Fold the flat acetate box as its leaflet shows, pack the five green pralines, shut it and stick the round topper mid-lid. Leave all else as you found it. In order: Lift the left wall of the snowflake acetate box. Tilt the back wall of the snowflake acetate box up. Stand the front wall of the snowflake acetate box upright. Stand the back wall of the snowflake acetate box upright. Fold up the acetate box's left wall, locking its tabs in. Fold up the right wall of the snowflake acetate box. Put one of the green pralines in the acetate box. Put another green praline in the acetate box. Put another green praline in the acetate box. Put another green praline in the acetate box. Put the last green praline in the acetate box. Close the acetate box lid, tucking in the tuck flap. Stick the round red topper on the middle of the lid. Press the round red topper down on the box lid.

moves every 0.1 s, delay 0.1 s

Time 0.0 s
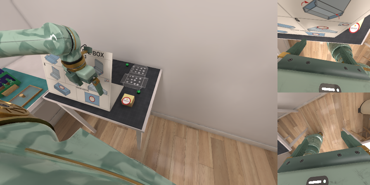C554 R633564283499600500589501454110e632535215 L450591322500600501589500454110e381533297

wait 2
L501499500500500499500
L504499499499499498500
L507498499499498496500
R500499499 L510497500499498495500
L512495500499498493500e500506501
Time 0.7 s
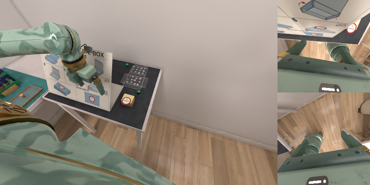C554 R633565283499600500589501454110e632535215 L451591322504600500589497455110e381533297

L515494500498498491500
L518493500498498490500
L521492499497498490500
L524489500497497488500
L526486501497497487500
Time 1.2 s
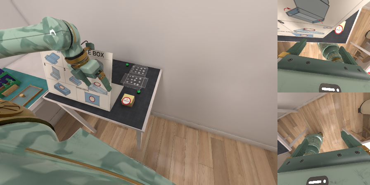C554 R633565283499600500589501454110e632535215 L460588322519598496589481459110e382536298

Re501500500 L528483501497498487500e504506506
L529481501497499486500e505504508
L532477501497499485500e505501509
L532475500497499485500e505501509
L531473500497499485500e507498510
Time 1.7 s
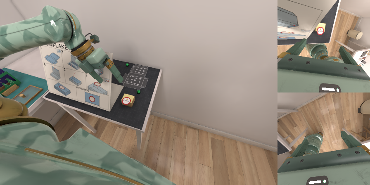C554 R633565283499600500589501454110e632535215 L477578322544589491582455464110e384539302

L530471501497500486500e508497511
L529468501498500487500e507493511
L528468500498500487500e508491510
L526467500498500488500e508490510
L524466500498499489500e507488509
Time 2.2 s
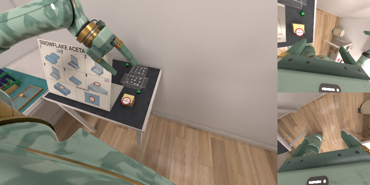C554 R633565283499600500589501454110e632535215 L492562322564575487569435467110e389537308

L522466500499499489500e506486507
Re500501500 L520466500500499490500e506484504
Re500501499 L517467500500499491500e505483503
L515469501500498492500e505482501
L513470501500498493500e503483500
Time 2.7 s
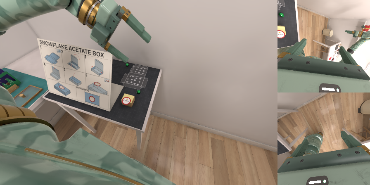C554 R633565283499600500589501454110e632535215 L503544322577563487557424469110e393529311

L510471502501498493500e503484499
L508473502501497494500e500486497
L507475502501497494500e502485497
L506478501501498495500e501485496
L505481502501498496500e500487496
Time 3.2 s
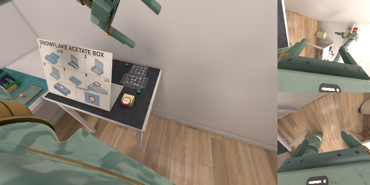C554 R633564283499600500589501454110e632535215 L508530323584554491549418471110e394520310

L503485502500497497500e500492497
L502487501500498497500e500493497
L501490501501499498500e499494497
L500493501501499498500
L500497500
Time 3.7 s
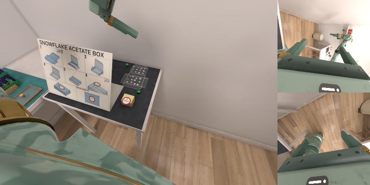C554 R633565283499600500589501454110e632535215 L510523324587549494546416472110e394515309

hold
hold
hold
B500505498
B499512495
B498520491
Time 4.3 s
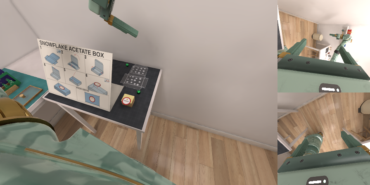C554 R633565283499600500589501454110e632535215 L510522324587549495546416472110e394515308

B497527487
R498499500 B497535484
B496541481
B496546479
B495550478
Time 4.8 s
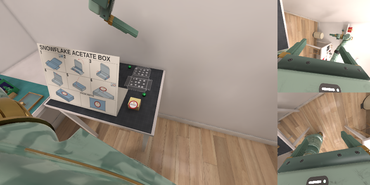C554 R633565283499600500589501454110e634535215 L510523324587549495546416472110e396515307

B495555476
B495557474
B496558473
B496558474
B495557475
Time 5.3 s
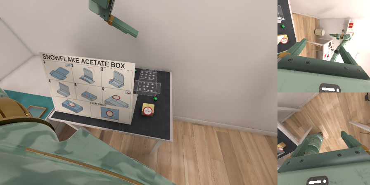C554 R633565283499600500589501454110e635535215 L510523324587549495546416472110e396515306

B495553476
B496549478
B496545480
B496541482
B497534484
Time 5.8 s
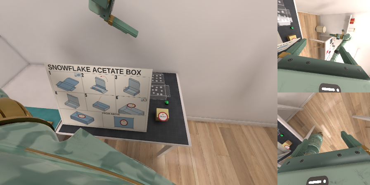C554 R633565283499600500589501454110e634535215 L510523324587549495546416472110e396515307

B498526488
B498519491
B499511495
hold
hold
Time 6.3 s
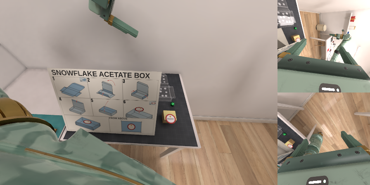C554 R633564283499600500589501454110e632535215 L510523324587549495545416472110e395515308

hold
hold
hold
hold
hold
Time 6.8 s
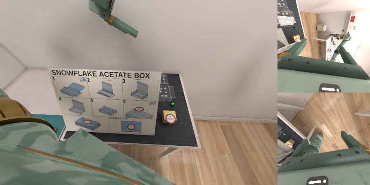C554 R633565283499600500589501454110e632535215 L510523324587549495546416472110e394515309

hold
R500504500e501504500 L500504500e502516508
R500513500e502511501 L500513501e506537515
R500521501e504518501 L500521502e507548518
R501521501e505520501 L501521501e507547517
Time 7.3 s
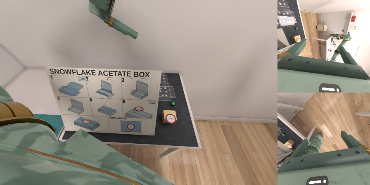C554 R633565283499600500589501454110e632536215 L509523324587549495546416472110e395520311

R500516499e504518500 L500516499500500500500e508541515
Re503510500 L499506497e508530512
R499499498 Le506515507
hold
hold
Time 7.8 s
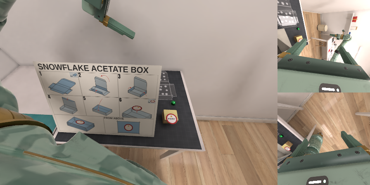C554 R631564279499600500589501454110e632534211 L508522320587549495546416472110e397530314

hold
hold
Le496495497
Le494491495
Re500499500 Le494488493
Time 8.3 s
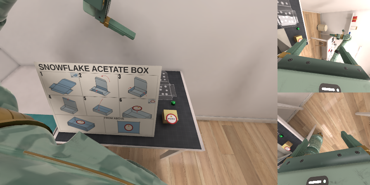C554 R631564279499600500589501454110e632534211 L508522321587549495546416472110e397530314

Le495487492
Le495488492
Le495487492
Le496488493
Le496488493
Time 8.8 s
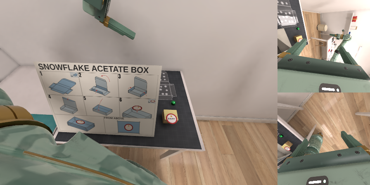C554 R631564279499600500589501454110e632534211 L508522320587549495546416472110e394523310

Le496486492
Le496487492
Le497486492
L500500499e498486492
Le498485491
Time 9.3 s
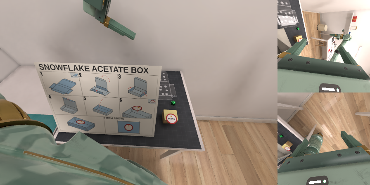C554 R631564279499600500589501454110e632534211 L508522321587549495546416472110e392516307

Le498486491
hold
hold
hold
R493503507501485502500 L501507508500500500496
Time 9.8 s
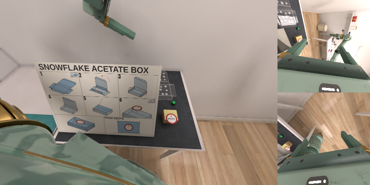C554 R631564279499600500589501454110e632534211 L508522320587549495546416472110e392511304

R486506513502470504500 L503515517
R483509517503463505500 L504519522e506509511
R483508517504462505500 L504518521e506511512
R484508516505463505500 L504517519e505512511
R483508516506463505500 L504517518e506512511
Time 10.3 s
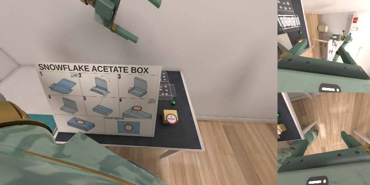C554 R624568286491600503599509509110e631536215 L510530329587549494546416472106e394514308

R484509516506463505500 L504519519
R484509516507463504500 L504519519
R484510515508464503500 L504519518
R484510515509464504500 L504519517501500500500
R484510515510464504500 L504521517503501502500
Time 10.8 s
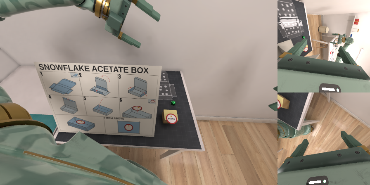C554 R616573295481598506570510570110e629538221 L512541340587549494546416472106e398519313

R484510515510465503500 L504521515504502504500
R485511514511465503500 L504521514506503505500
R485512514512465503500 L503522514507504505500
R485512514512465502500 L503523513508505507500
R485512513513465502500 L503523511509506508500
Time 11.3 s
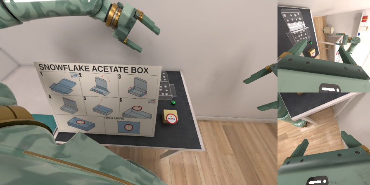C554 R609578303471595509518497598110e627541227 L514551347583555495549422462106e403520318

R486513513514465502500 L503524510510507509500
R486513513515466502500 L502525508511508511500
R486514512515466502500 L502525505512510512500
R486514512516467502500 L502525503513512513500
R486514512517467501500 L501525501513513515500
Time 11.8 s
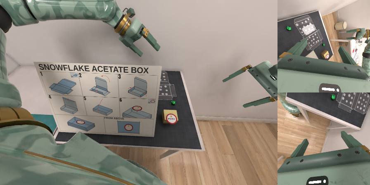C554 R600587311460591511452469582110e625545232 L516566352570572495555443439106e412520323

R486514512517467501500 L500526498513515516500
R486514512518467501500 L500526495513517517500e526490508
R487514512519468500500 L500525494512518517500e527489507
R486514512520468500500 L500523491511520517500
R485514512520468500500 L499522490510520517500
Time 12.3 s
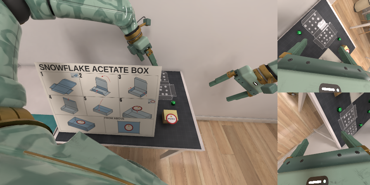C554 R593595318452586514418450527110e622551237 L517580351544590497544476413106e424516327

R486513513521469500500 L498522490508519517500
R485513513521469500500 L498521489506519516500
R485512513522469500500 L499521488505518515500
R483510513523470500500 L499521489504517514500
R482507514524471499500 L499520491503515512500
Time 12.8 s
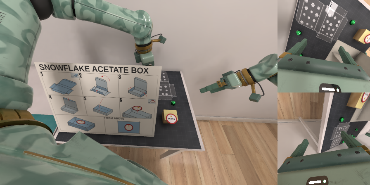C554 R585602325442580516422452459110e617556242 L516592345515599499514497401106e439515330

R482505515524471499500 L500518493502512510500
R481503515525471499500 L501517495501509507500
R482503514525473499500 L501515496500506505500e515504501
R487506510522476499500 L501512497500503503500
R491509506519480499500 L501510498
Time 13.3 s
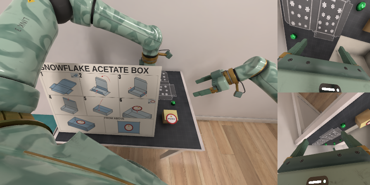C554 R576604333435573519456484412110e610560249 L516601343500600500496500400106e450517331

R495507503513487499500
R497504501507493499500 L500501500
hold
R500500499
hold
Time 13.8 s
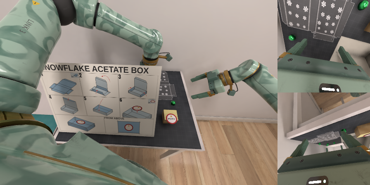C554 R574607334432571520472500404110e608562251 L517603342500600500496500400106e452518331

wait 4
R500499499 L499499499
hold
hold
hold
Le502496499
L500499499e506490497
Le508487496
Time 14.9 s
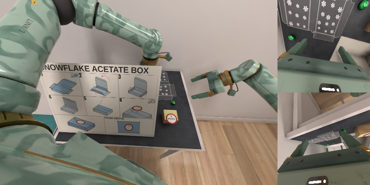C554 R574607334432571520472500404110e608562250 L516603342500600500496500400106e452517331

hold
hold
hold
hold
hold
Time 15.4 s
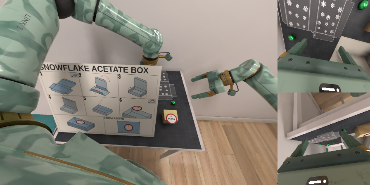C554 R574607334432571520472500404110e608562250 L516603342500600500496500400106e453514329

R498508500 L500511500
R496517501501500501500 L501522500e501519505
R497518501 L501528500e500529507
R498512501 L500525501e498528506
R498505500 L499521500
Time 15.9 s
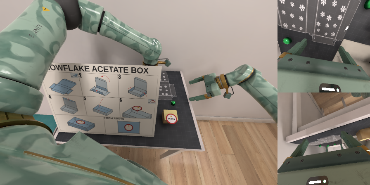C554 R573613334432570520472500404110e606564251 L517612342500600500496500400106e454521331

L500515499
L500511499
L500508499
L499504500
hold
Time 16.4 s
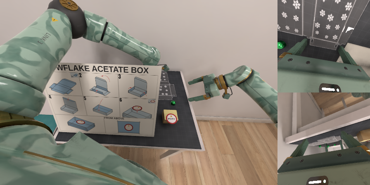C554 R573614334432570520472500404110e606565251 L517619343500600501496501400106e455528333

hold
L499502500499500500481
hold
hold
hold
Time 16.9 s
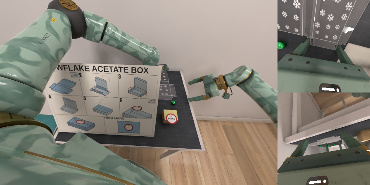C554 R573614334432570520472500404110e606565251 L517619343500600501496501400089e454528333

hold
L500502498499500500497
L500501498
L500495499499500500497
L499485498499501500497
L496469497499504500497
L493457494500507500500
L493452490500508500500
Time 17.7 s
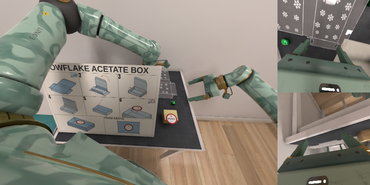C554 R573614334432570520472500404110e606565251 L516610342500600500493500400089e452524332

L498457488500509500500
L516479491499509500500e513489497
L534502497499509501500e536503499
L540517507500508501500
L536519515500507500500
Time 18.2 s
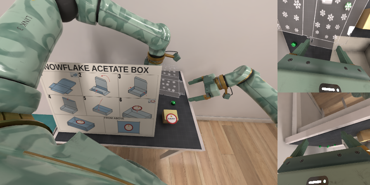C554 R573614334432570520472500404110e606565251 L524599338500600500477500403089e454516330

L522514518500504499500
L511506518
L504501513
L501500506
L500500502
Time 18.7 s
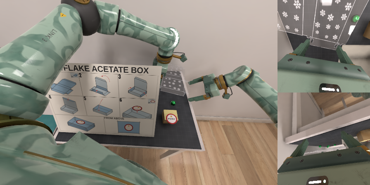C554 R573614334432570520472500404110e605565251 L532604346500600500472500404089e466525330

hold
hold
hold
R484501502500500499500
R468503504
R465503506 L499501499
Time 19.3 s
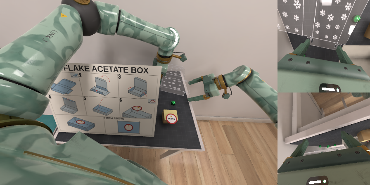C554 R570614335432571520472500404110e605565252 L532604347500600500472500404089e466525330

R472501506 L500504499
R484500504 L500513499
L500522500
R499500500 L500528499
R499499500 L500527499
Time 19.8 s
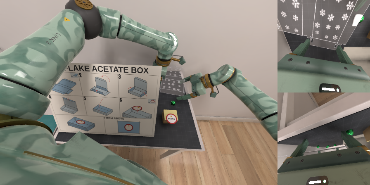C554 R559615337432571520472500404110e601567254 L532609347500600500472500404089e467528330

R498498500 L499520500
R498496500 L499512500
R494487501
R490477502 L500501499
R487471503
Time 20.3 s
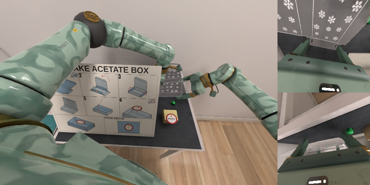C554 R557613338432571520472500404110e601566255 L532618347500600500472500404089e468534331

R486470504e499491505
R486473504
R487478503
R492487502
R500500500
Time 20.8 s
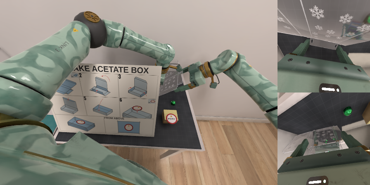C554 R551599340433571520472500404110e601561257 L532618347500600500472500404089e468534331

R509516497
R515526495
R511520496
L500501499500500500515
hold
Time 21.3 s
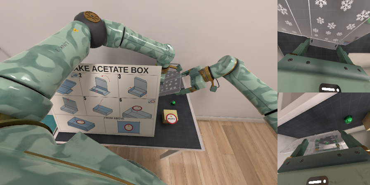C554 R554606339432571520472500404110e601564256 L532618347500600500472500404089e468534331

hold
hold
L500498500
L500487500499501496500e491491502
L501476499497500492500e481486503
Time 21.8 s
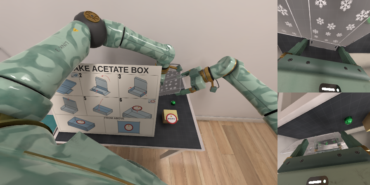C554 R554606339432571520472500404110e601564256 L532618347500600500472500404104e468534331

R500499499 L507473495496500487500
L516479490495500484460
L523485487495500482460
L525492487495500483460
L519499491497500489460
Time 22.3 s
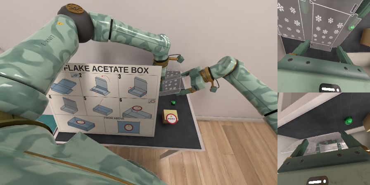C554 R554606339432571520472500404110e601564255 L538608343523597493472500404075e458531332

L511505496499500495464
L505505498
L502503499
L501501499
hold
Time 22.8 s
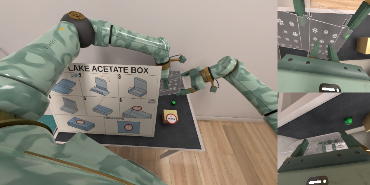C554 R554606339432571520472500404110e601564255 L544609341533594490472500404028e458535332

hold
hold
R496499500 L499503499
R494499500 L499507498
R494499500 L500508498
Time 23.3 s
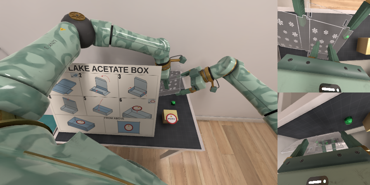C554 R554606339432571520472500404110e601564256 L544609341533594490472500404028e458536333

R496499500 L501509498
L502509498
R497498501500499500490 L502509498
L502509498
R496498501500499501493 L502509498
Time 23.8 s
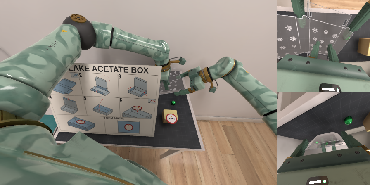C554 R554607339433571520471500404110e601564256 L545611341534594491472501404028e458537333

R497498500 L501508498
R499499500500500500494 L501507498
R502504499 L501507498
R505511498 L502508499
R507514497 L502508499
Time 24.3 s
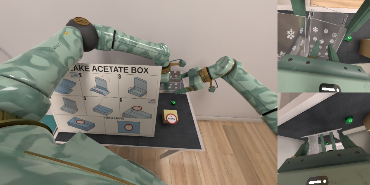C554 R553607339432571520472500404092e601565256 L546614340534594490472500404028e460539332

R506513498 L501508499e505501499
R504512498 L500508499e504500499
R502510499 L498505500501500501472e502500500
R501506499 L487492503507499506500
R500502500500500500495 L473480507514498512500
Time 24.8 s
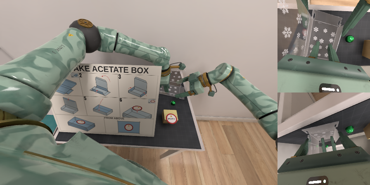C554 R556614338432571520472500404092e600567255 L546618340533594491472501404024e462539332

L462481510518497514500
R500499499500500500493 L456491513518497514500
L462499512514498511500
L473500509510499508500
L484500505506499506500e496498500
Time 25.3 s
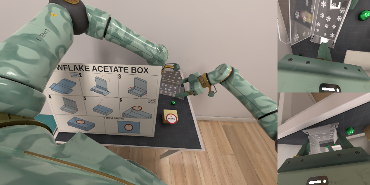C554 R556615338432571519472499404081e600568255 L528612345513597519473522406000e457524332

L491499502e496504501
Le497504501
L499500500501500500500
hold
hold
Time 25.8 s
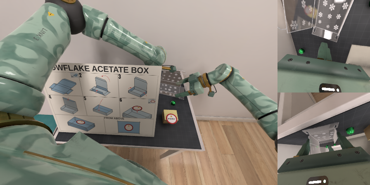C554 R556615338432571519472499404081e600568255 L524612347508597525473526407000e456524332

R500503500 L499505500
R500506500 L498510501500501500500
R500506499 L499512500
R500504499500500499497 L500511500
L503507499
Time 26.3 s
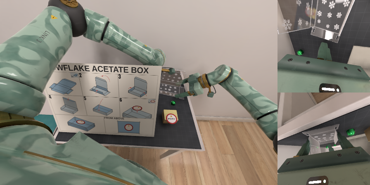C554 R556616338432571520472500404081e599568255 L523615347508597525472526408000e456527332

R500502499500500500500 L505502498
L507498498
L506495498
L506493498
L507493498
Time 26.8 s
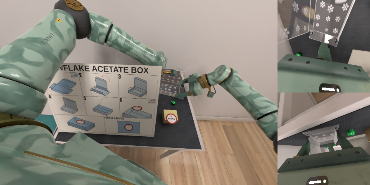C554 R556616338432571520472500404081e599568255 L526616346508597525472526408000e459528332

L508495497
L509497497
L509500497
L509502497
L508502497
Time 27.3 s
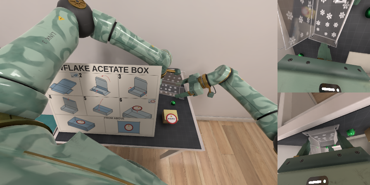C554 R556616338432571520472500404081e600568255 L530614345508596525472526408000e462527331

L506501498
hold
hold
L495500501
L490498503
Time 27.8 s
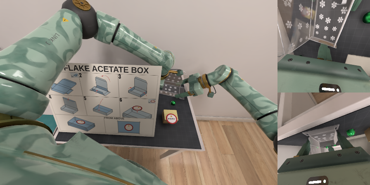C554 R556616338432571520472500404081e600568255 L532615345508596525472526408000e464527331

L490489503
L495481501
L503481499
L507487498
L506492498
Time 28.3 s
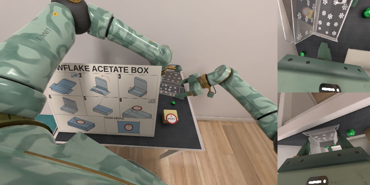C554 R556616338432571520472500404081e599568255 L529609345508596525472526408000e460524331

L504495499
hold
hold
hold
L512499495497502491500
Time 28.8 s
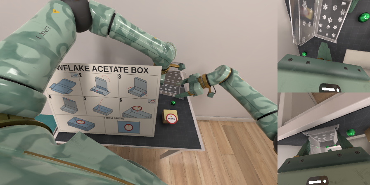C554 R556616338432571520472500404081e599568255 L531607345508597525472526408000e462523331

L525498491494505481500
L530498490493506476500
L529500491494506476500
L523510493496504482500e489523503
L516520495497502489500e499522501
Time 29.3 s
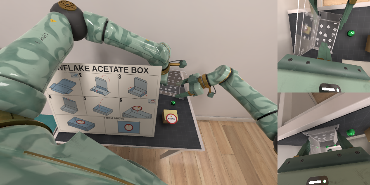C554 R556616338432571520472500404081e600568255 L543607341538592514473526407000e454531333

L509523497498501494500e503519500
L504520498e503515500
L501515499
R499502499500500500526 L500510499
L500504500
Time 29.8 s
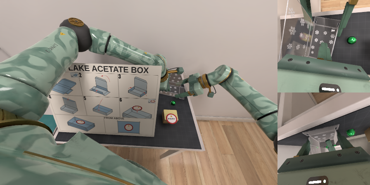C554 R556616338432571520472500404081e600568255 L547616339547587510473525407000e455539333

hold
hold
R500499500500500499500
R499497501498500493500
R499494501496500486500
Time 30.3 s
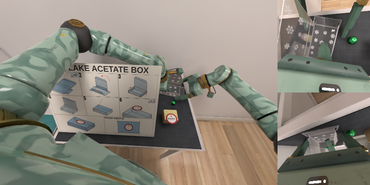C554 R556616338433572520472500404107e600568255 L547617339548587511474526407000e455540333

R505494499494500480500
R514496496493500475500
R519498495493500473500
R520499495493500473500
R519500495493500475500
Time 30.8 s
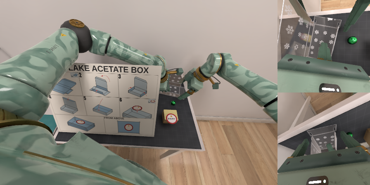C554 R561615336468594510472500404107e599556261 L547617339548587511474526407000e455540333

R517501495493500477500
R513502496495500482500
R509501498497500488500
R504501499
R500501500
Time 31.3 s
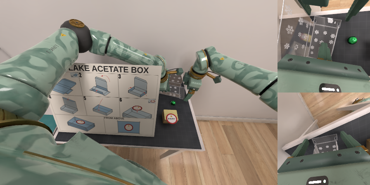C554 R569615334500600501472500404107e593548266 L547617339548587511474526407000e455540333

R498501500
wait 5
R500500500
hold
hold
R499506500499500499500
R499511500
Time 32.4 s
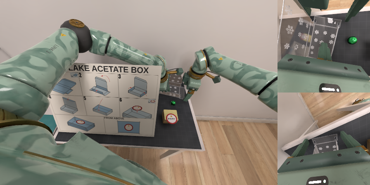C554 R568616334500600500472500404107e592548267 L547617339548587511474526407000e455540333

R500508500
hold
R500501499
R500501499500500500480
hold
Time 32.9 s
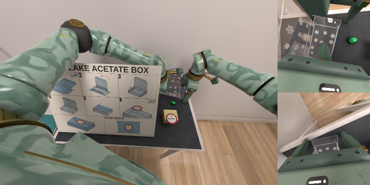C554 R568618334501600499472500404106e591549267 L547617339548587511474526407000e455540333

hold
R500501500
R500501500500500500496
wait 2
R500498500501500503500
R499495500502500505500
R498492501502500506500
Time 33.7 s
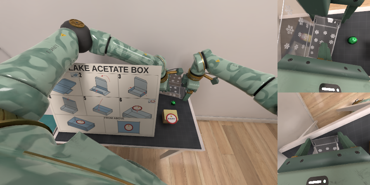C554 R568618334499600500472500404089e592549267 L547617339548587511474526407000e455540333

R496491501502500507500
R495492501502500507500
R494494501502500507500
R492495502501500506500
R491496502501500507500
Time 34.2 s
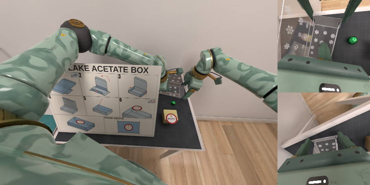C554 R566615335487599504472500404089e596549264 L547617339548587511474526407000e454540333

R491497502502500507500
R491500502502500507500
R490501502502500507500
R491502502502500506500
R493503502501500504500
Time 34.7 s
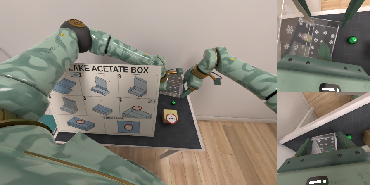C554 R562613336476597507472500404089e597551263 L547617340548587511474526407000e455540333

R497503501500500502515
hold
hold
hold
R503497499 L500501500
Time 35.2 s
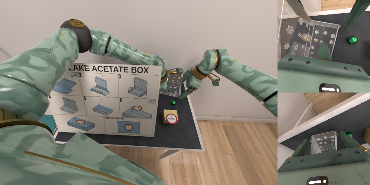C554 R561613336472596508472500404104e597553263 L547617339548587511474526407000e455540333

R516485495 L500495500
R528475491 L499487499500500501500
R522479493 L499482496499500504500
R508491496 L498483493498499508500
L497486494497498509500
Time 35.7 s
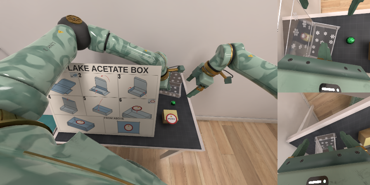C554 R569606334472596508472500404104e603548259 L547612339546588510473524407000e455537333

L497488495497498508500
L498491496498499505500
L499494498499500503500
hold
L500499499
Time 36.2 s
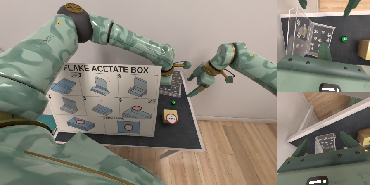C554 R569606334472596508472500404104e603548259 L546607337535593508473518405000e459531332

hold
hold
R510484497504492497460 L481493507499496500540
R518471493508483494460e517485487 L461488515498491501540
R513473482512475490460 L448494519496483501540
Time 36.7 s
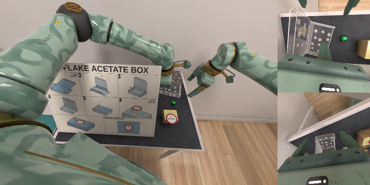C554 R570604333473596509476502403093e604547258 L543606337534594508474517405003e456530332

R500487472513470488480 L444506519495476502511e459494498
R490495469513468487500 L442511519495472502500
R481496471512468486500 L442507518495471502500
R475498473511468484500 L441502517495471502500
R472498478509469484500 L442497517496471502500
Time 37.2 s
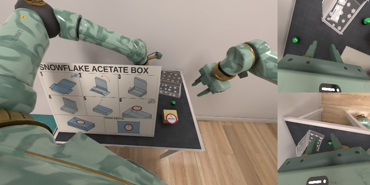C554 R570597321487597521531524408045e615541248 L514608348528595513516509402045e433527331

R469498484508468483500 L443492520497471501500e455502485
R467499490507469482500 L444490522498471500500
R467506498506469481500 L444490524498471500500
R471512504505470481500 L446490526498471500500
R481517505504475483500 L447491528498471500500e473507484
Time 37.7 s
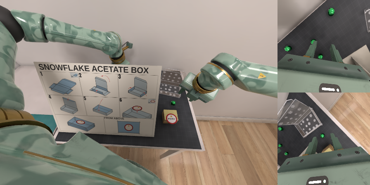C554 R554597314504594533582516445045e610533254 L485604360519596520564503423045e411527324

R492518503503481487500 L448492529499472499500
R498512501501489493500 L452496527500474499500
L459499523501477499500
R500500499500500500500 L473504515501484500500
L484507509501490500500
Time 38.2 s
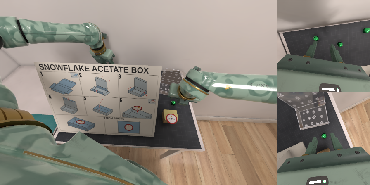C554 R549604316511591539596500472045e603532260 L459601374510596525593500462045e399531316

L492506504500494500500
L496503502500497500500
hold
hold
hold
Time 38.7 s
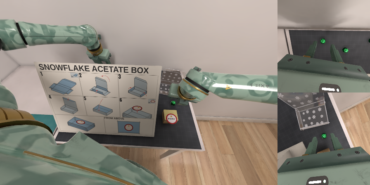C554 R549604316511591539596500472045e603532260 L454604377508596526596500472045e398532316

hold
R498510499
R497521498
R497526499
R499524501
R500520502
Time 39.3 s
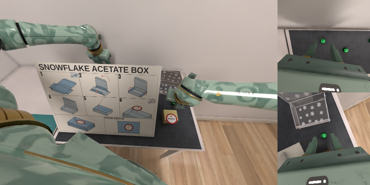C554 R548612316511591539596500472045e602536261 L454604377508596526596500472045e398532316

R500514501
hold
R500502499500500499476
hold
R500499500
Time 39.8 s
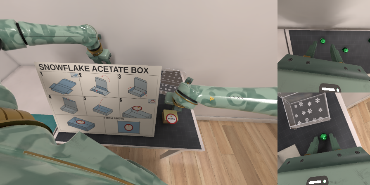C554 R548618316512591539596500472024e601541262 L454604377508596526596500472045e398532316

hold
hold
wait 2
R500496499
R501489501
R503471508e505486497
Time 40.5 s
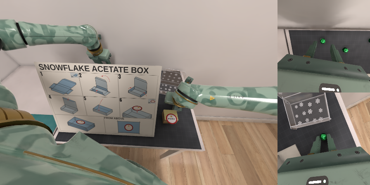C554 R548616316512591539596499472022e601540262 L454604377508596526596500472045e398532316

R506457516
R513467523
R518486530499500500500
R515497539
R508498544
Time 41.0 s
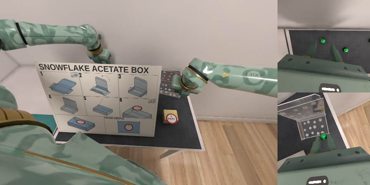C554 R554603328512592538596499472022e602533261 L454604377508596526596500472045e398532316

R503500534500500500500
R501504520
R501504510
R500503505
hold
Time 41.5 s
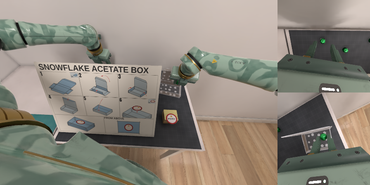C554 R556604341511592537596500472022e595536266 L454604377508596526596500472045e398532316

hold
hold
hold
hold
R502515502 L499511502
R503529505500499501500 L500522504
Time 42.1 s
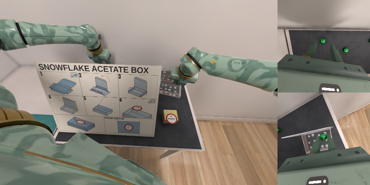C554 R556605342511592538596500472022e594536266 L454604377508596526596500472045e398532316

R502532506 L500527505
R502524505 L501525504
R500511502 L500519502
R500503500501500500506 L500513500
R500500499 L499507500
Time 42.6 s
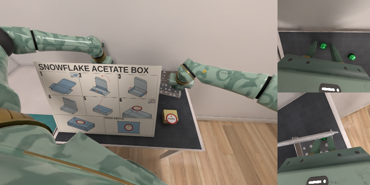C554 R557617344510592538596500473023e592544267 L455617379508596526596500472045e402535319

hold
hold
R500498500 L500500499500499500476
R500495499
R499490497
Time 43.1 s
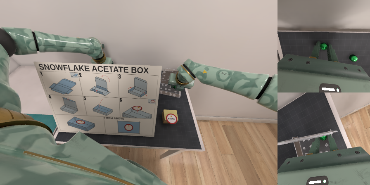C554 R557617344510592538596501472028e592544267 L454618379507596526596500473023e402536319

R498479495
R498468492500503501500
R500461486501513505500e514480492 L500497500e501496500
R504459480503524510500 L502490499
R509463472504530513500 L514472496501501500500
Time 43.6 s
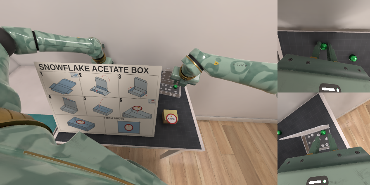C554 R557603339511592538592506461028e596537265 L454617379507596526596500473022e402535319

R516469466504532513500 L526456491502501500500
R523475464504532513500 L537452487502500500500
R529479467504531513500 L542457485502500500500
R534477475504531514500 L546461485502500499500e520477510
R536473484504531513500 L547463484502500499500
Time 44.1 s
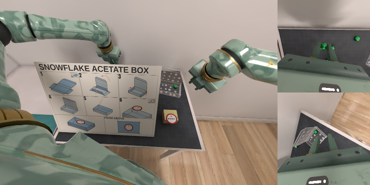C554 R567588322511591540552529420028e612531252 L471596373508595530596500472022e405528320

R534467493504531513500 L548464484
R530462500504531513500 L549465484502500500500
R524461504503529513500 L550467485
R519461507504527512500 L552467485502500499500
R514468506503522509500 L552469485502500499500
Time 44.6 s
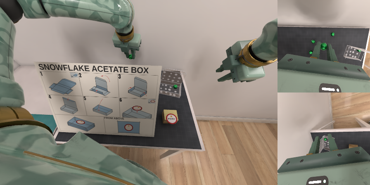C554 R583569321511591540494541409028e620527240 L497577365509594533596501473022e422515326

R508478504502515506500 L552471485502500499500
R503489502501507503500 L554474485502500499500e549477498
R501496500 L555479485
L556490483502501499500
L554505481502501499500
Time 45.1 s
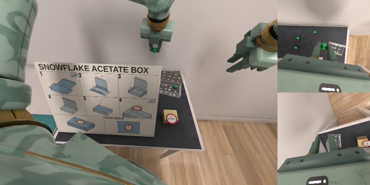C554 R586561322511591540475542413028e619523240 L526564356510593536596501473022e447503326

L540528481502500499500
R500500500 L525546483
L512558487
L504561490
L499556493
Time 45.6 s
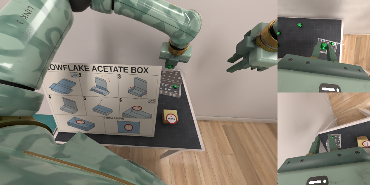C554 R586561322511591541475542413028e619523240 L542584348510592538596501473022e467509325

L497549496
L497534499
L499521501
L499511501
L499505500
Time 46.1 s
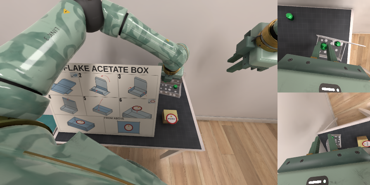C554 R586561322511591541475542413028e620523240 L542604347511592538596500472022e470522328

hold
L500500500
hold
hold
L502514502
L504527505500501500500
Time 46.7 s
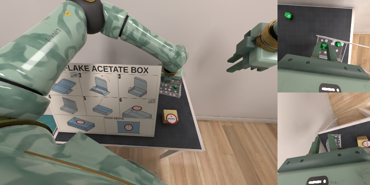C554 R586561322511591541475542413028e619523240 L542605347511592538596500472022e470523328

L504530506
L502522505e507514499
L500511502
L500503500500500500506
hold
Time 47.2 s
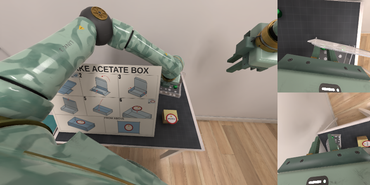C554 R586561322511591541475542413028e620524240 L543617350511592538596500472022e474531329

hold
L499499499
hold
L499496499
L499490498
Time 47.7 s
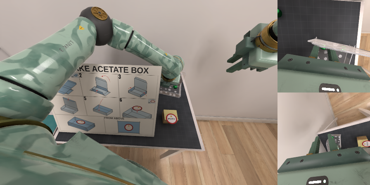C554 R586561322511591541475542413028e620524240 L543617349511592537596500472028e474531328

L499478495
L498467492
L498454492499498500500
L497445495498496500500
L497440500498495500500
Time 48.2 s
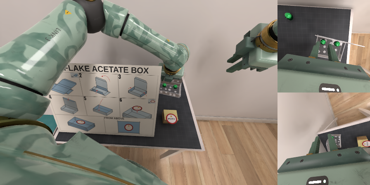C554 R586562322511591541475542413028e620524240 L542601347511592537596500473028e471522328

L496441505497495501517
L492443514497495501500
L486451522497495501500
L475472530498495501500
L465496535498495500500
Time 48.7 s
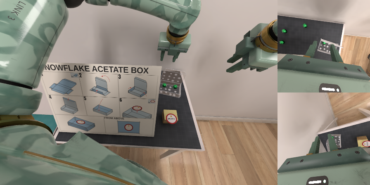C554 R586562322511591541475542413028e619524240 L537572353507594533598499482045e464507325

L461518535498495500500
L463533530498494500500e477518509
L467542523498494501500
L469546519498495501500
L474544515498496501500
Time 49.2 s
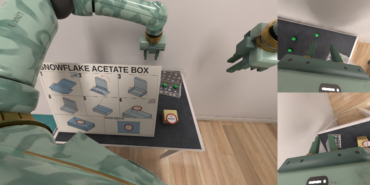C554 R586561322511591541475542413028e619524240 L519586370503595530600500492045e452514330

L481540510499496500500
L489529505499497500500
L495519502
L498510500500499500500
L499505500
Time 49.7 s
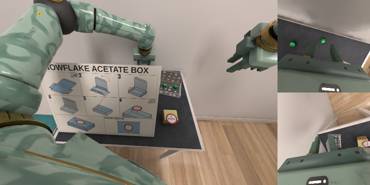C554 R586561322511591541475542413028e619523240 L512603374501596527600500497045e448525332

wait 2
L500499499
hold
L500501500
L500511501
L500522503
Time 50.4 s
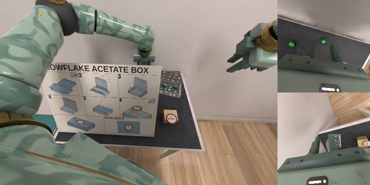C554 R586561322511591541475542413028e620524240 L512604374501596528600500498045e449526332

L500526504
L500526503
L499520502
L499514501
L500507500
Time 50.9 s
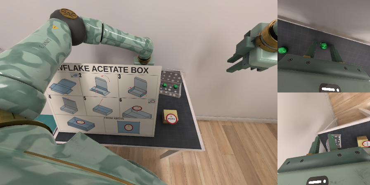C554 R586561322511591541475542413028e620523240 L512617376501596527600500498045e451534333

L500502499500500500476
hold
hold
L499501500
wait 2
L499500500
L499497500
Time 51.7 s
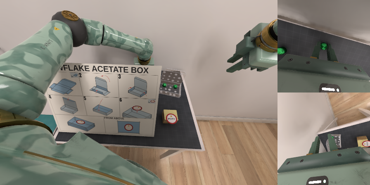C554 R586561322511591541475542413028e620524240 L512618376501596527600500498022e452535333

L501490499500501501500
L508471495500503501500e503482499
L517453489499504500500e505471497
L524446484498505500500
L528447480497506501500
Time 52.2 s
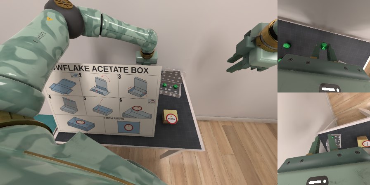C554 R586561322511591541475542413028e620524240 L517604373502596527600500493022e452528333

L529451476497506501500
L529451473497505500500
L524455467497505500500
L521462462498506501500
L523487459498506501500
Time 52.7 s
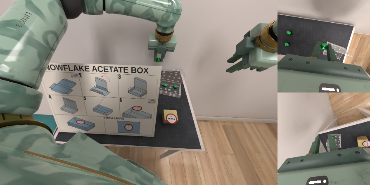C554 R586561322511591541475542413028e619524240 L529581360503597522599501484022e459514329

L527514460497506500500
L529537468497505500500
L528546478498505500500e530523499
L523547486498504500500
L518543491
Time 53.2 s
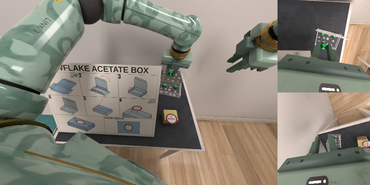C554 R586561322511591541475542413028e619523240 L544591342504598518596501473022e471516326

L511532496500501499500
L505520499
L501511500
L500506500
hold
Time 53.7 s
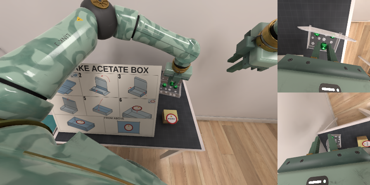C554 R586561322511591541475542413028e620523240 L549604340504598517596500472022e478525326

hold
hold
L500515501
L501530503
L501532503
L500523502
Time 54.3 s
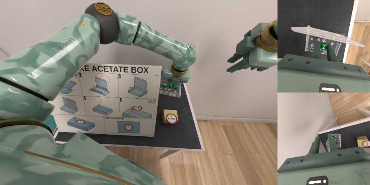C554 R586561322511591541475542413028e620523240 L549611341504598517596500472022e479530326

L500512500
L500504500500500500505
hold
L500499500
L500496499
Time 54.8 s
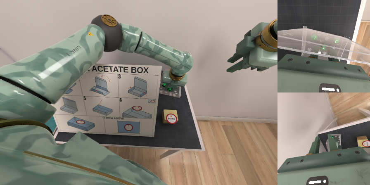C554 R586561322511591541475542413028e620523240 L549618341504598517596501472027e480535326

L500490499
L499478497
L495469498500501500500
L476471506500505500500
L455479515499509500500e453482513
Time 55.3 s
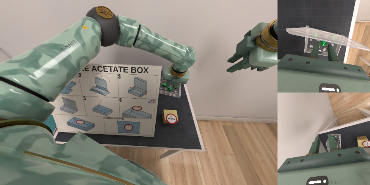C554 R586561322511591541475542413028e619523240 L549611341505598517596500471027e478529326

L442487520498512500500
L439492520498513501518
L437493518499514501500
L437490515499514501500
L437486510499514501500
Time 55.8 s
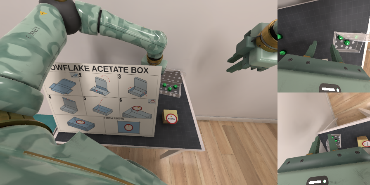C554 R586561322511591541475542413028e619523240 L520602350508599514587500451045e448525332

L437483505499514501500
L436485497499514501500
L438490490499514501500
L443502485499510501500
L453514484499506501500
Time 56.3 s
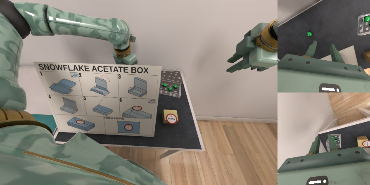C554 R586561322511591541475542413028e620523240 L488595352510599511572500431045e414526325

L470520488
L486518494
L496511498e498501499
L498506498e500499500
L499502499
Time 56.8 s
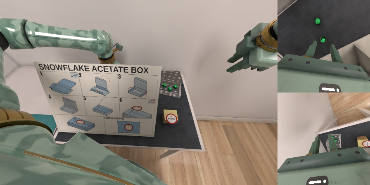C554 R586561322511591541475542413028e620523240 L474603347510599510569500427045e402531319

hold
hold
hold
L500509501496497503500
L501520502492494507500
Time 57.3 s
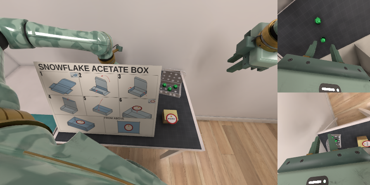C554 R586561322511591541475542413028e620523240 L474604347509599509569500428045e402530319

L501526502492494508500
L501526501494495506500
L500523500
L499518500
L500509500
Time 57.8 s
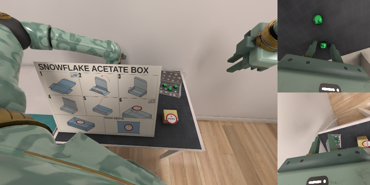C554 R586561322511591541475542413028e619523240 L474616348499600499575500434045e412533325

L500502499500500500476
hold
hold
hold
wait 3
L500496500
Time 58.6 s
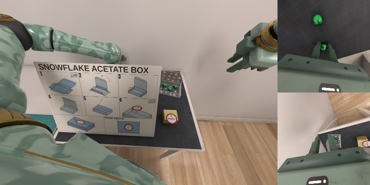C554 R586561322511591541475542413028e620523240 L474618348499600499575500434022e413534325

L501488500
L506468501502496499500
L515451503503492499500
L531452507503490499500e522474507
L547466511503490499500e541476514
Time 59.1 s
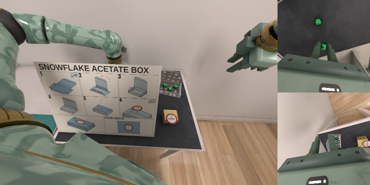C554 R586561322511591541475542413028e620523240 L479603349501600502580501439022e412529325

L558489512503491499500
L562507509503491499500
L563515503503490498500
L563514496504490498500
L564509487504490498500
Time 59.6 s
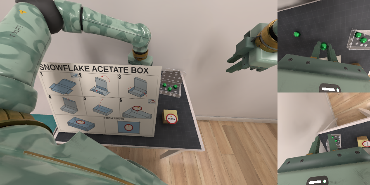C554 R586561322511591541475542413028e620524240 L510602353502600507589502455022e439524332

L563505480504490497500
L560501475504491497500
L558498471503492497500e554496488
L554497471502494498500
L547499473
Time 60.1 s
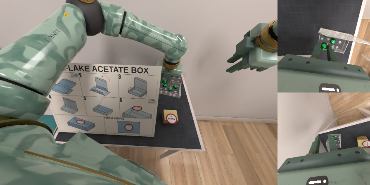C554 R586561322511591541475542413028e620524240 L542603341504599513595500470022e469524329

L532503480
L519506488
L509505494
L504502497
hold
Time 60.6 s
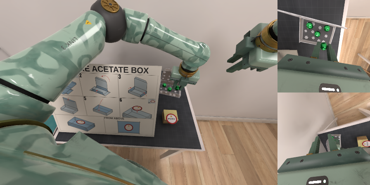C554 R586561322511591541475542413028e619524240 L555605333504599513596500471022e484526323

L500500499
hold
hold
L500514501
L501528501500499500500
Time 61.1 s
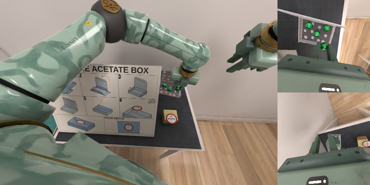C554 R586561322511591541475542413028e619524240 L555605333504599513596500471022e484527323

L501530501
L500522502
L500511501
L500503499501500500505
hold
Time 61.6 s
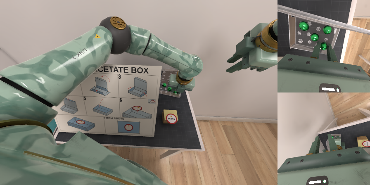C554 R586561322511591541475542413028e620524240 L555618334504599513596500472022e487535323

hold
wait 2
L500496500
L499490499
L499478498
L496469498
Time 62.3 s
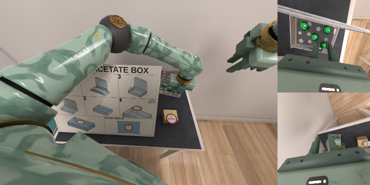C554 R586561322511591541475542413028e619524240 L555616334504599514596500472027e486533323

L480468507499497500500e477475508
L461475515497494499500e462476514
L447490521497491499500
L440502523496488500517
L437505522496487501500
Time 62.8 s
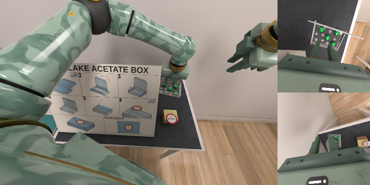C554 R586561322511591541475542413028e619523240 L545603337504599512597499478027e472522328

L437502521496488501500
L437498522496488500500
L438495523497488500500
L439493525497487501500
L442493526496488501500
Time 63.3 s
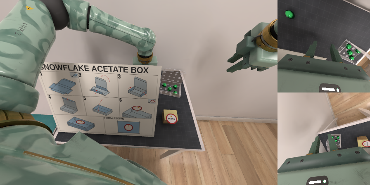C554 R586561322511591541475542413028e620523240 L509603351503600506600497502044e442521331

L445495526496489501500
L450499523497490501500
L465503516498492501500e480511496
L480507510499495501500
L491506505500497501500
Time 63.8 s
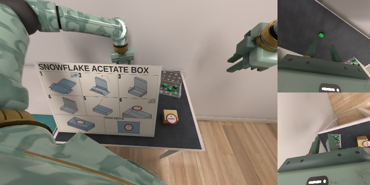C554 R586561322511591541475542413028e620523240 L483602364501600500598499521044e423524328

L495503502
hold
hold
hold
hold
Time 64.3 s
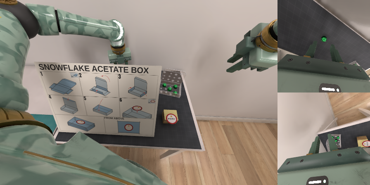C554 R586561322511591541475542413028e620524240 L480604366500600500597500524044e422526328

hold
L500511500
L501522500500500501500
L500527500
L500525500
L499520500
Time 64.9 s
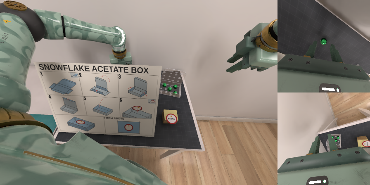C554 R586561322511591541475542413028e620523240 L480611366499600500597501524044e424529329

L500514499
L500507499
L500502499500500500477
hold
hold
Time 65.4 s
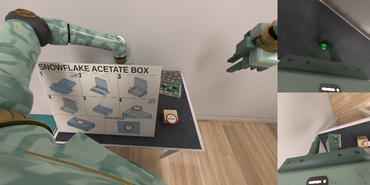C554 R586561322511591541475542413028e620523240 L480618366499600500597501524024e425533330

L500499500500500500497
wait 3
L500496499
L502490498500501500500
L513479491501505499500
L527472482503509499500
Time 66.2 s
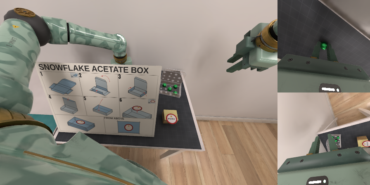C554 R586561322511591541475542413028e620523240 L481616366499600500597501523022e425532330

L540479475504512500500
L548492472503513500500e530489506
L552500473503513500500
L553500476503512499500
L555496481503512499500
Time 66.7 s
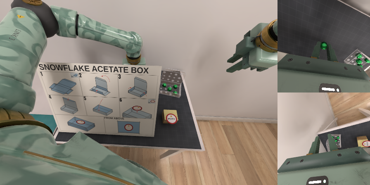C554 R586561322511591541475542413028e620524240 L501609353500600506600499503022e437526332

L556491485503512500500
L555484486503512500500
L551481484503512500500
L543485479503512500500
L533493476503510500500
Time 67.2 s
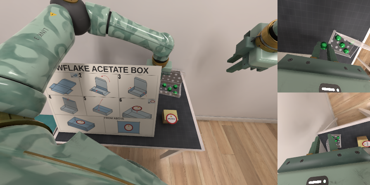C554 R586561322511591541475542413028e619524240 L530603344502599511598500481022e461524331

L519503483
L508510493
L502510498500500499500
L500505500
L499502499
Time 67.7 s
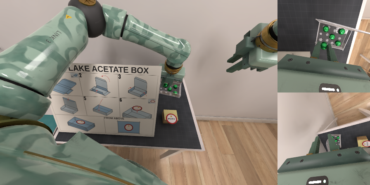C554 R586561322511591541475542413028e620524240 L540605337503599513596501472022e470526329

hold
hold
hold
L499514501
L499528503500501500500
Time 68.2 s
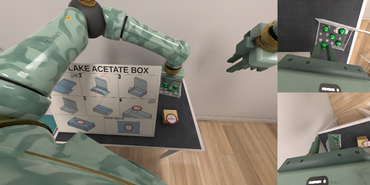C554 R586561322511591541475542413028e620524240 L540606337504599513596500472022e470526329

L499530503
L500522502
L500512500
L500504499501500500506
hold
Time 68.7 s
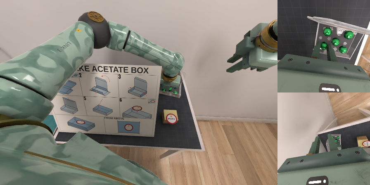C554 R586561322511591541475542413028e620524240 L540618338504599513596500471023e471534330

L500498499
L499495499
R497496502 L499490499
R488480514 L499479498e496484500
R477462528 L499468499499502500500e495477499
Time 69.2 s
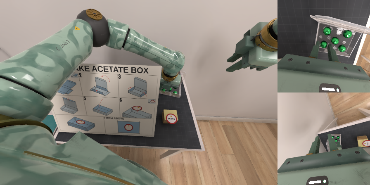C554 R585560323511591540475542413028e619523241 L539615338504599514596501471028e471533330

R469454537 L496466507499511500500
R468461538 L493472515498522500500
R471486537501501500500 L489480520498529500500
R476514533e471512527 L485485520498532499540
R486542520 L480485510498533499540
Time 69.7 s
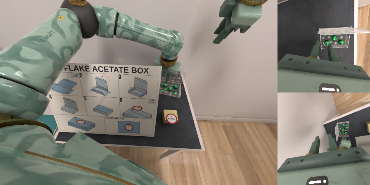C554 R572544341511591540474542413028e601512257 L537601343507599510585500447028e464527331

R494558506 L478482499499534499540
R493564498 L477479491500534498540
R486561497 L477480489500533498538
R471545504 L475484495500533498500
R460530510500499500500 L474489503501533497500
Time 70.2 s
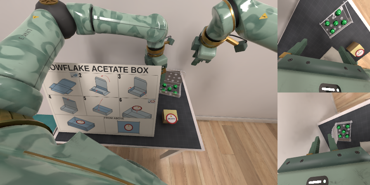C554 R564575346512591541474542413028e599529263 L524591343514599502533497406106e447528333

R467520509 L476498513501533496500
R483517504 L481506519501531496500
R496512501 L489510517501526497500
L495510510501519498500
R500499499 L497507505501511498500
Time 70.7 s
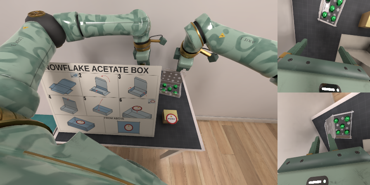C554 R553584349511591541475542413028e590535268 L515592350519598495479499402106e435535332

L498503503501506499500
hold
hold
hold
hold
hold
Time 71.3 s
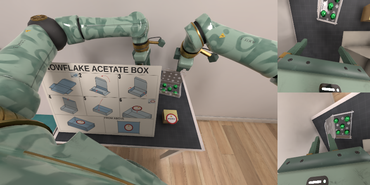C554 R553584349511591541475542413028e591535268 L514594352520598494471500404106e434537332

hold
L501500498500500499500
L504503495498501497500e500496500
L509508489495502494500e500495500
L514511485492504491500e501495500
L518514483491504487500e501496500
L520514487492502484500e500495500
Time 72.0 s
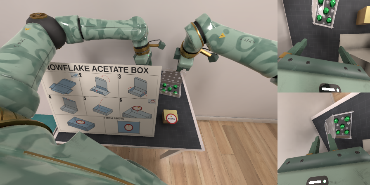C554 R553584349511591541475542413028e591535268 L518597348527595487468496405106e435535332

L519514493494499483500e500496500
L516513500497496484500e500496500
L511511506500495486500e497495499
L507508509502495489500e498495499
L503505508502496493500e500497500
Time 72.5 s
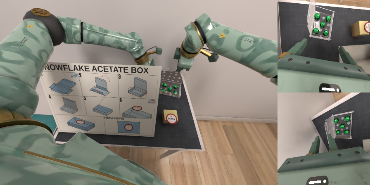C554 R553584349511591541475542413028e591535268 L527604345552583480468496405106e435533332

L501502504
hold
L500499500
hold
hold
L504505498
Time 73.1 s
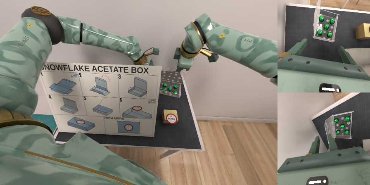C554 R553584349511591541475542413028e591535268 L528606348558580483471500404106e435532332

L509513497e508513502
R499506498 L513518496e510517502
R498514496 L514518495500499500500
R498518496500500499500 L513514496
R499516498 L510511497
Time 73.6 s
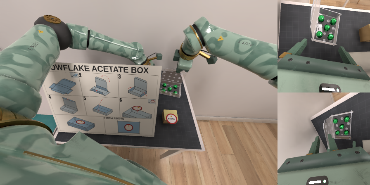C554 R553585349511591541475542413028e591537268 L532611346557580483471500404106e439538333

R499511499 L506507497
L502503498500500499481
hold
hold
hold
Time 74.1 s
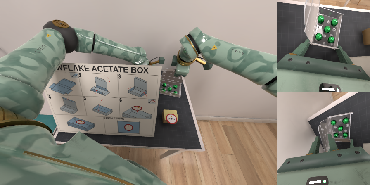C554 R553592348512590541475543413028e591539268 L535616345558580483472500404089e442540333

R500499499500500500479
R499499499501500500500 L500499500500500500496
R499500500503500499500e502506498
R501501506507500498497
R504502513511500497500
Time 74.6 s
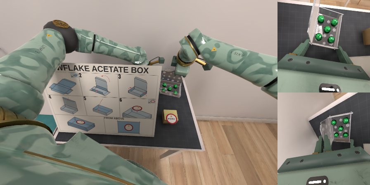C554 R553592348513589544475545414001e591540268 L535616345558580483472500404089e442540333

R505503516513500496506e502501499
R504505515514500496500e502498499
R503506513513500497500e502498499
R503506511512500497500e500498500
R502505507508500498500e500499500
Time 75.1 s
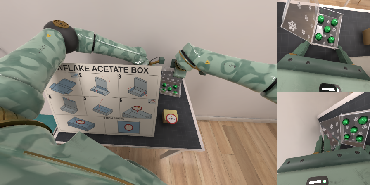C554 R555593356518576563479565428004e592541267 L535616345558580483472500404089e442540333

R501502502503499499510
R499498495496500501500
R497492488489500503500e498480501
R496488486485500504500e495474502
R497484488483500504500e492478503
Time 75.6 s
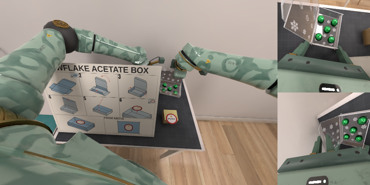C554 R554593354517579559478561424014e592537268 L535616345558580483472500404089e442540333

R500484495478501506500e482485508
R501485501473501507500e466489514
R500489503477500506500
R498491501486499504500
R500496500494500502500
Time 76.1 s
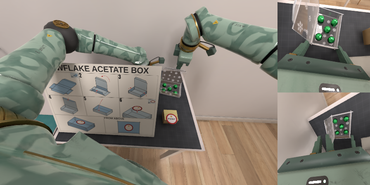C554 R554586353507597524473525407014e580530272 L535616345558580483472500404089e442540333

hold
L500499499
hold
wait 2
R500499499
hold
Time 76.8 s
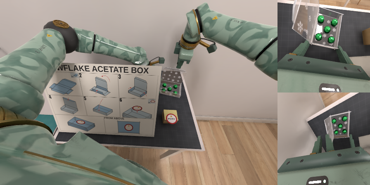C554 R554585353506598521473522406014e576529274 L535616345558580483472500404089e442540333

hold
R500503499
R501506499499500501500
R501507499
R500506499
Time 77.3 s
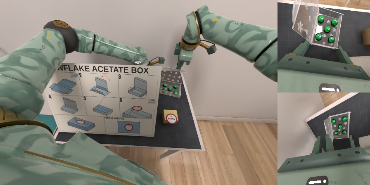C554 R554587353506598520472521406014e577530274 L535616345558580483472500404089e442540333

R499506499
R499506499
R499507498
R498507495
R497507488
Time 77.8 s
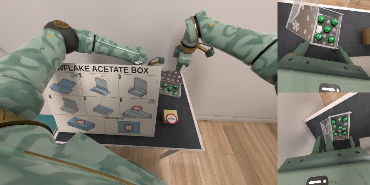C554 R554590353506598520472521406014e577532274 L535616345558580483472500404089e442540333

R495507482
R494507478
R493508476
R493511477
R494514479
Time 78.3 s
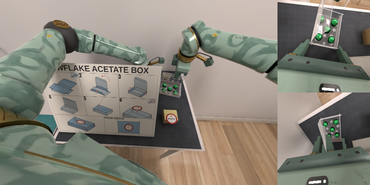C554 R551594343506598521473522406014e586532271 L535616345558580483472500404089e442540333

R494516482
R496518485
R497518488
R498518490500500500503
R499516494503500499500
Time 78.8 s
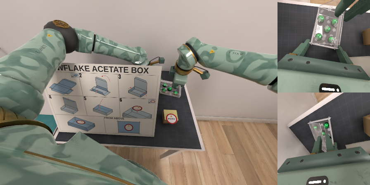C554 R549603335506598521473521406016e591535268 L535616345558580483472500404089e442540333

R499514497505500499500
R500512498504500499497
R500510499
R500508499
R500507500
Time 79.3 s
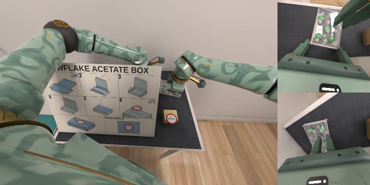C554 R548609333507596525473526407016e593539267 L536616346558580483473500404089e442540333

R500504500
R500501500500500500518
R499503498
R499506496
R499506496
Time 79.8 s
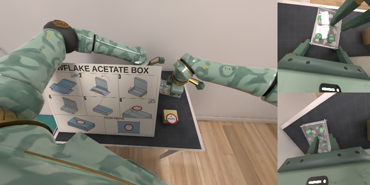C554 R548611333507597525473526407034e593541267 L536616345558580483472500404089e442540333

R499507496
hold
hold
R499497497
R500490495
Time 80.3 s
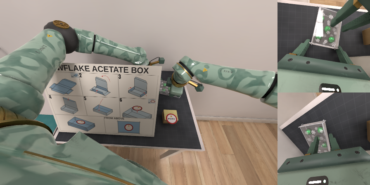C554 R548613332507596526473527408035e593542267 L535616345558579483472500404089e442541333

R504478495
R507471495
R506476496
R504487497
R502495499
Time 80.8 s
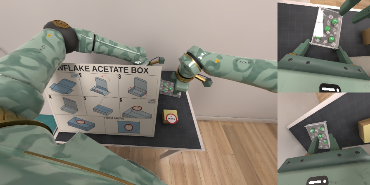C554 R550602329507596526473526407034e596535265 L535616345558580483472500404089e442540333

R500498499
hold
hold
L500499500501500500517
hold
hold
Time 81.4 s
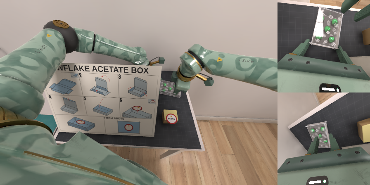C554 R550602329507596525473526407034e597534265 L535616345558580483472500404104e442540333

hold
R502496498499499500500 L499499499
R510477492497493499500 L496496500
R519456484495487498500 L493491501
R526449475493484498500 L487482503
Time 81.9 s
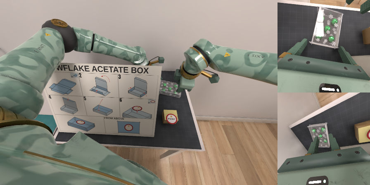C554 R553596327506597523480524405034e598531263 L534615345558580483472501404106e441540333

R530456467493483498534 L482475504
R528480458493483499500 L479466499e477479496
R521506452492483499500 L476462494e472475493
R508529454492483499500 L467467490
R492543459493483499500 L457475487
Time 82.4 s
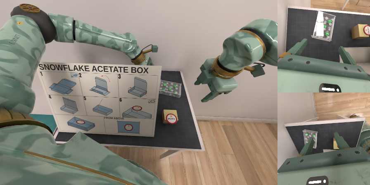C554 R566585307503599513510512401068e612520249 L524599345558580484472501404106e430531331

R473541466493483500500 L457482486
R459529471493483501500 L463486485
R452508480494484501500e479509524 L474492485
R452492487495486501500e474500525 L484496486
R465490494497492501500 L493499492
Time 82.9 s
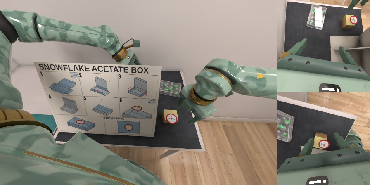C554 R548599293501600502540502408068e610528254 L505592338558580484472501404106e409527323

R479497498
R490501499 L500500499
R495500500
R497500500500500500500
hold
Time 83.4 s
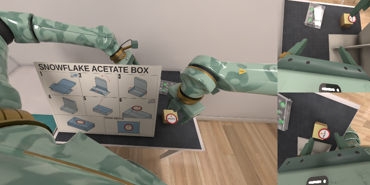C554 R539597292500600500544500410068e603527260 L504592337558580484472501404106e407528322

R500500499
hold
R500501499
R498511498
R497522496
R497524497
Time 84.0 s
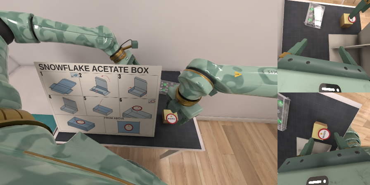C554 R538601291500600500544500410068e602528260 L504592337558580484472501404106e407527322

R499519499
R500510499
hold
R500501499500500500478
hold
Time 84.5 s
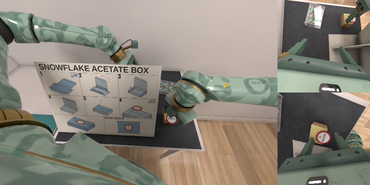C554 R538608291500600500544500410068e602533261 L504592337558580484472501404106e407527322

hold
hold
R500501499499500500497
hold
R500500499499500499496
R500497499499500499508
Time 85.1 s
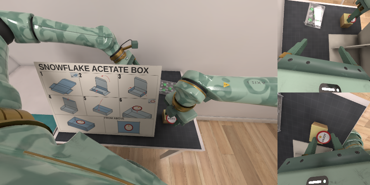C554 R538607291500600500544500410047e602533261 L504592337558580484472501404106e407527322

R502490500500500500500
R509473507500502500500
R518459515500504500500
R528457522500505500500
R533462527500505500500
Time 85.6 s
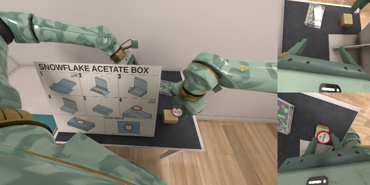C554 R543595295500600500540500408047e604527259 L504592337558580484472501404106e407527322

R535471534500505500500
R533480540500505499500
R520495547500506499500
R504509552501506499500
R489520552501505499500
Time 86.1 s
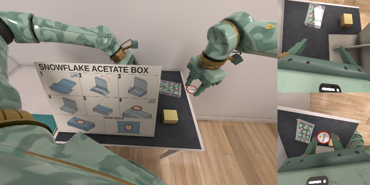C554 R558585316499600499531499405047e603520258 L504592337558580484472501404106e407527322

R480525548501505499500
R477527540502504499500
R479526531502503500500
R485521520
R491516511
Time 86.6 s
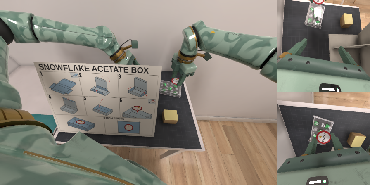C554 R549598337499600499524499403047e582530272 L504592337558580484472501404106e407527321

R495510505
R497505502
hold
hold
R500500499
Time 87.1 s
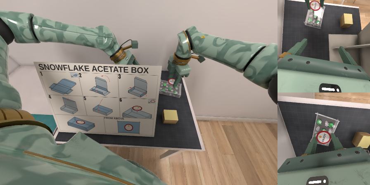C554 R547601340500600500524500403047e576534274 L504592337558580484472501404106e407527321

hold
R500502499
R499512500500500499500
R498522500
R498523499
R499517499
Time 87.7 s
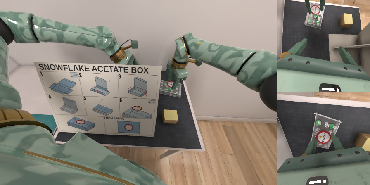C554 R547608340500600500524499403047e575537274 L504592337558580484472501404106e407527321

R499509499
R499503500500500500510
R500500500500500500507
hold
hold
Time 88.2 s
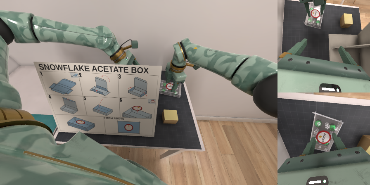C554 R547611340500600500524500403054e574540275 L504592337558580484472501404106e407527321

hold
R500496499
R500492499
R500492500
R500494500500500500460
R500497500500500500460
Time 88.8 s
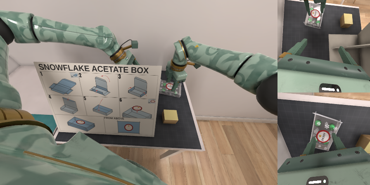C554 R547609340500600500524500403054e575539275 L504592337558580484472501404106e407527322

R500499499500500500460
R500500499500500500482
R500501499
R500503500
R500505500
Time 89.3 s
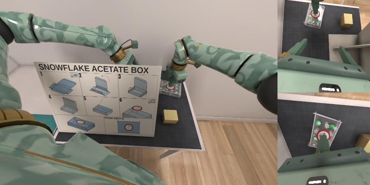C554 R547609340500600500524500403000e575539275 L504592337558580484472501404106e407527322

R500506499
R500506499
hold
hold
hold
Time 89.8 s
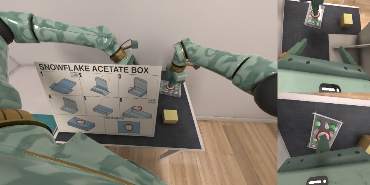C554 R547611340500600500524500403000e574540275 L504592337558580484472501404106e407528322

R500496499
R500487500500500500540
R500472500
R503462498
R520462494
R538467489
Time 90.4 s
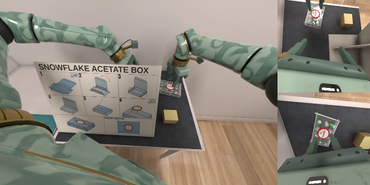C554 R547601340500600500524500403040e576534274 L504592337558580484472501404106e407527321

R547469484
R544472482
R533482486
R522491490
R513497494
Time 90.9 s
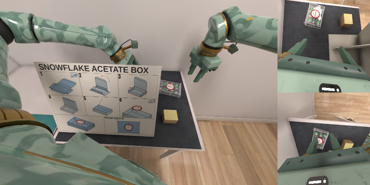C554 R567586333500600501524500403040e594523265 L504592337558580484472501404106e407528322

R507498497
hold
hold
hold
hold
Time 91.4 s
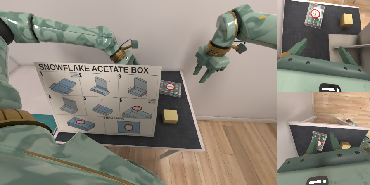C554 R571585331500600500524500403040e596522263 L504592337558580484472501404106e407527322

hold
hold
hold
hold
hold
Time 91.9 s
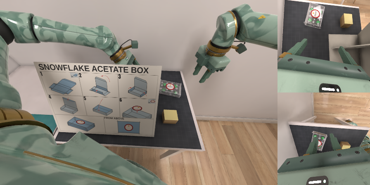C554 R571585331500600500524500403040e596522263 L504592337558580484472501404106e407527322

done
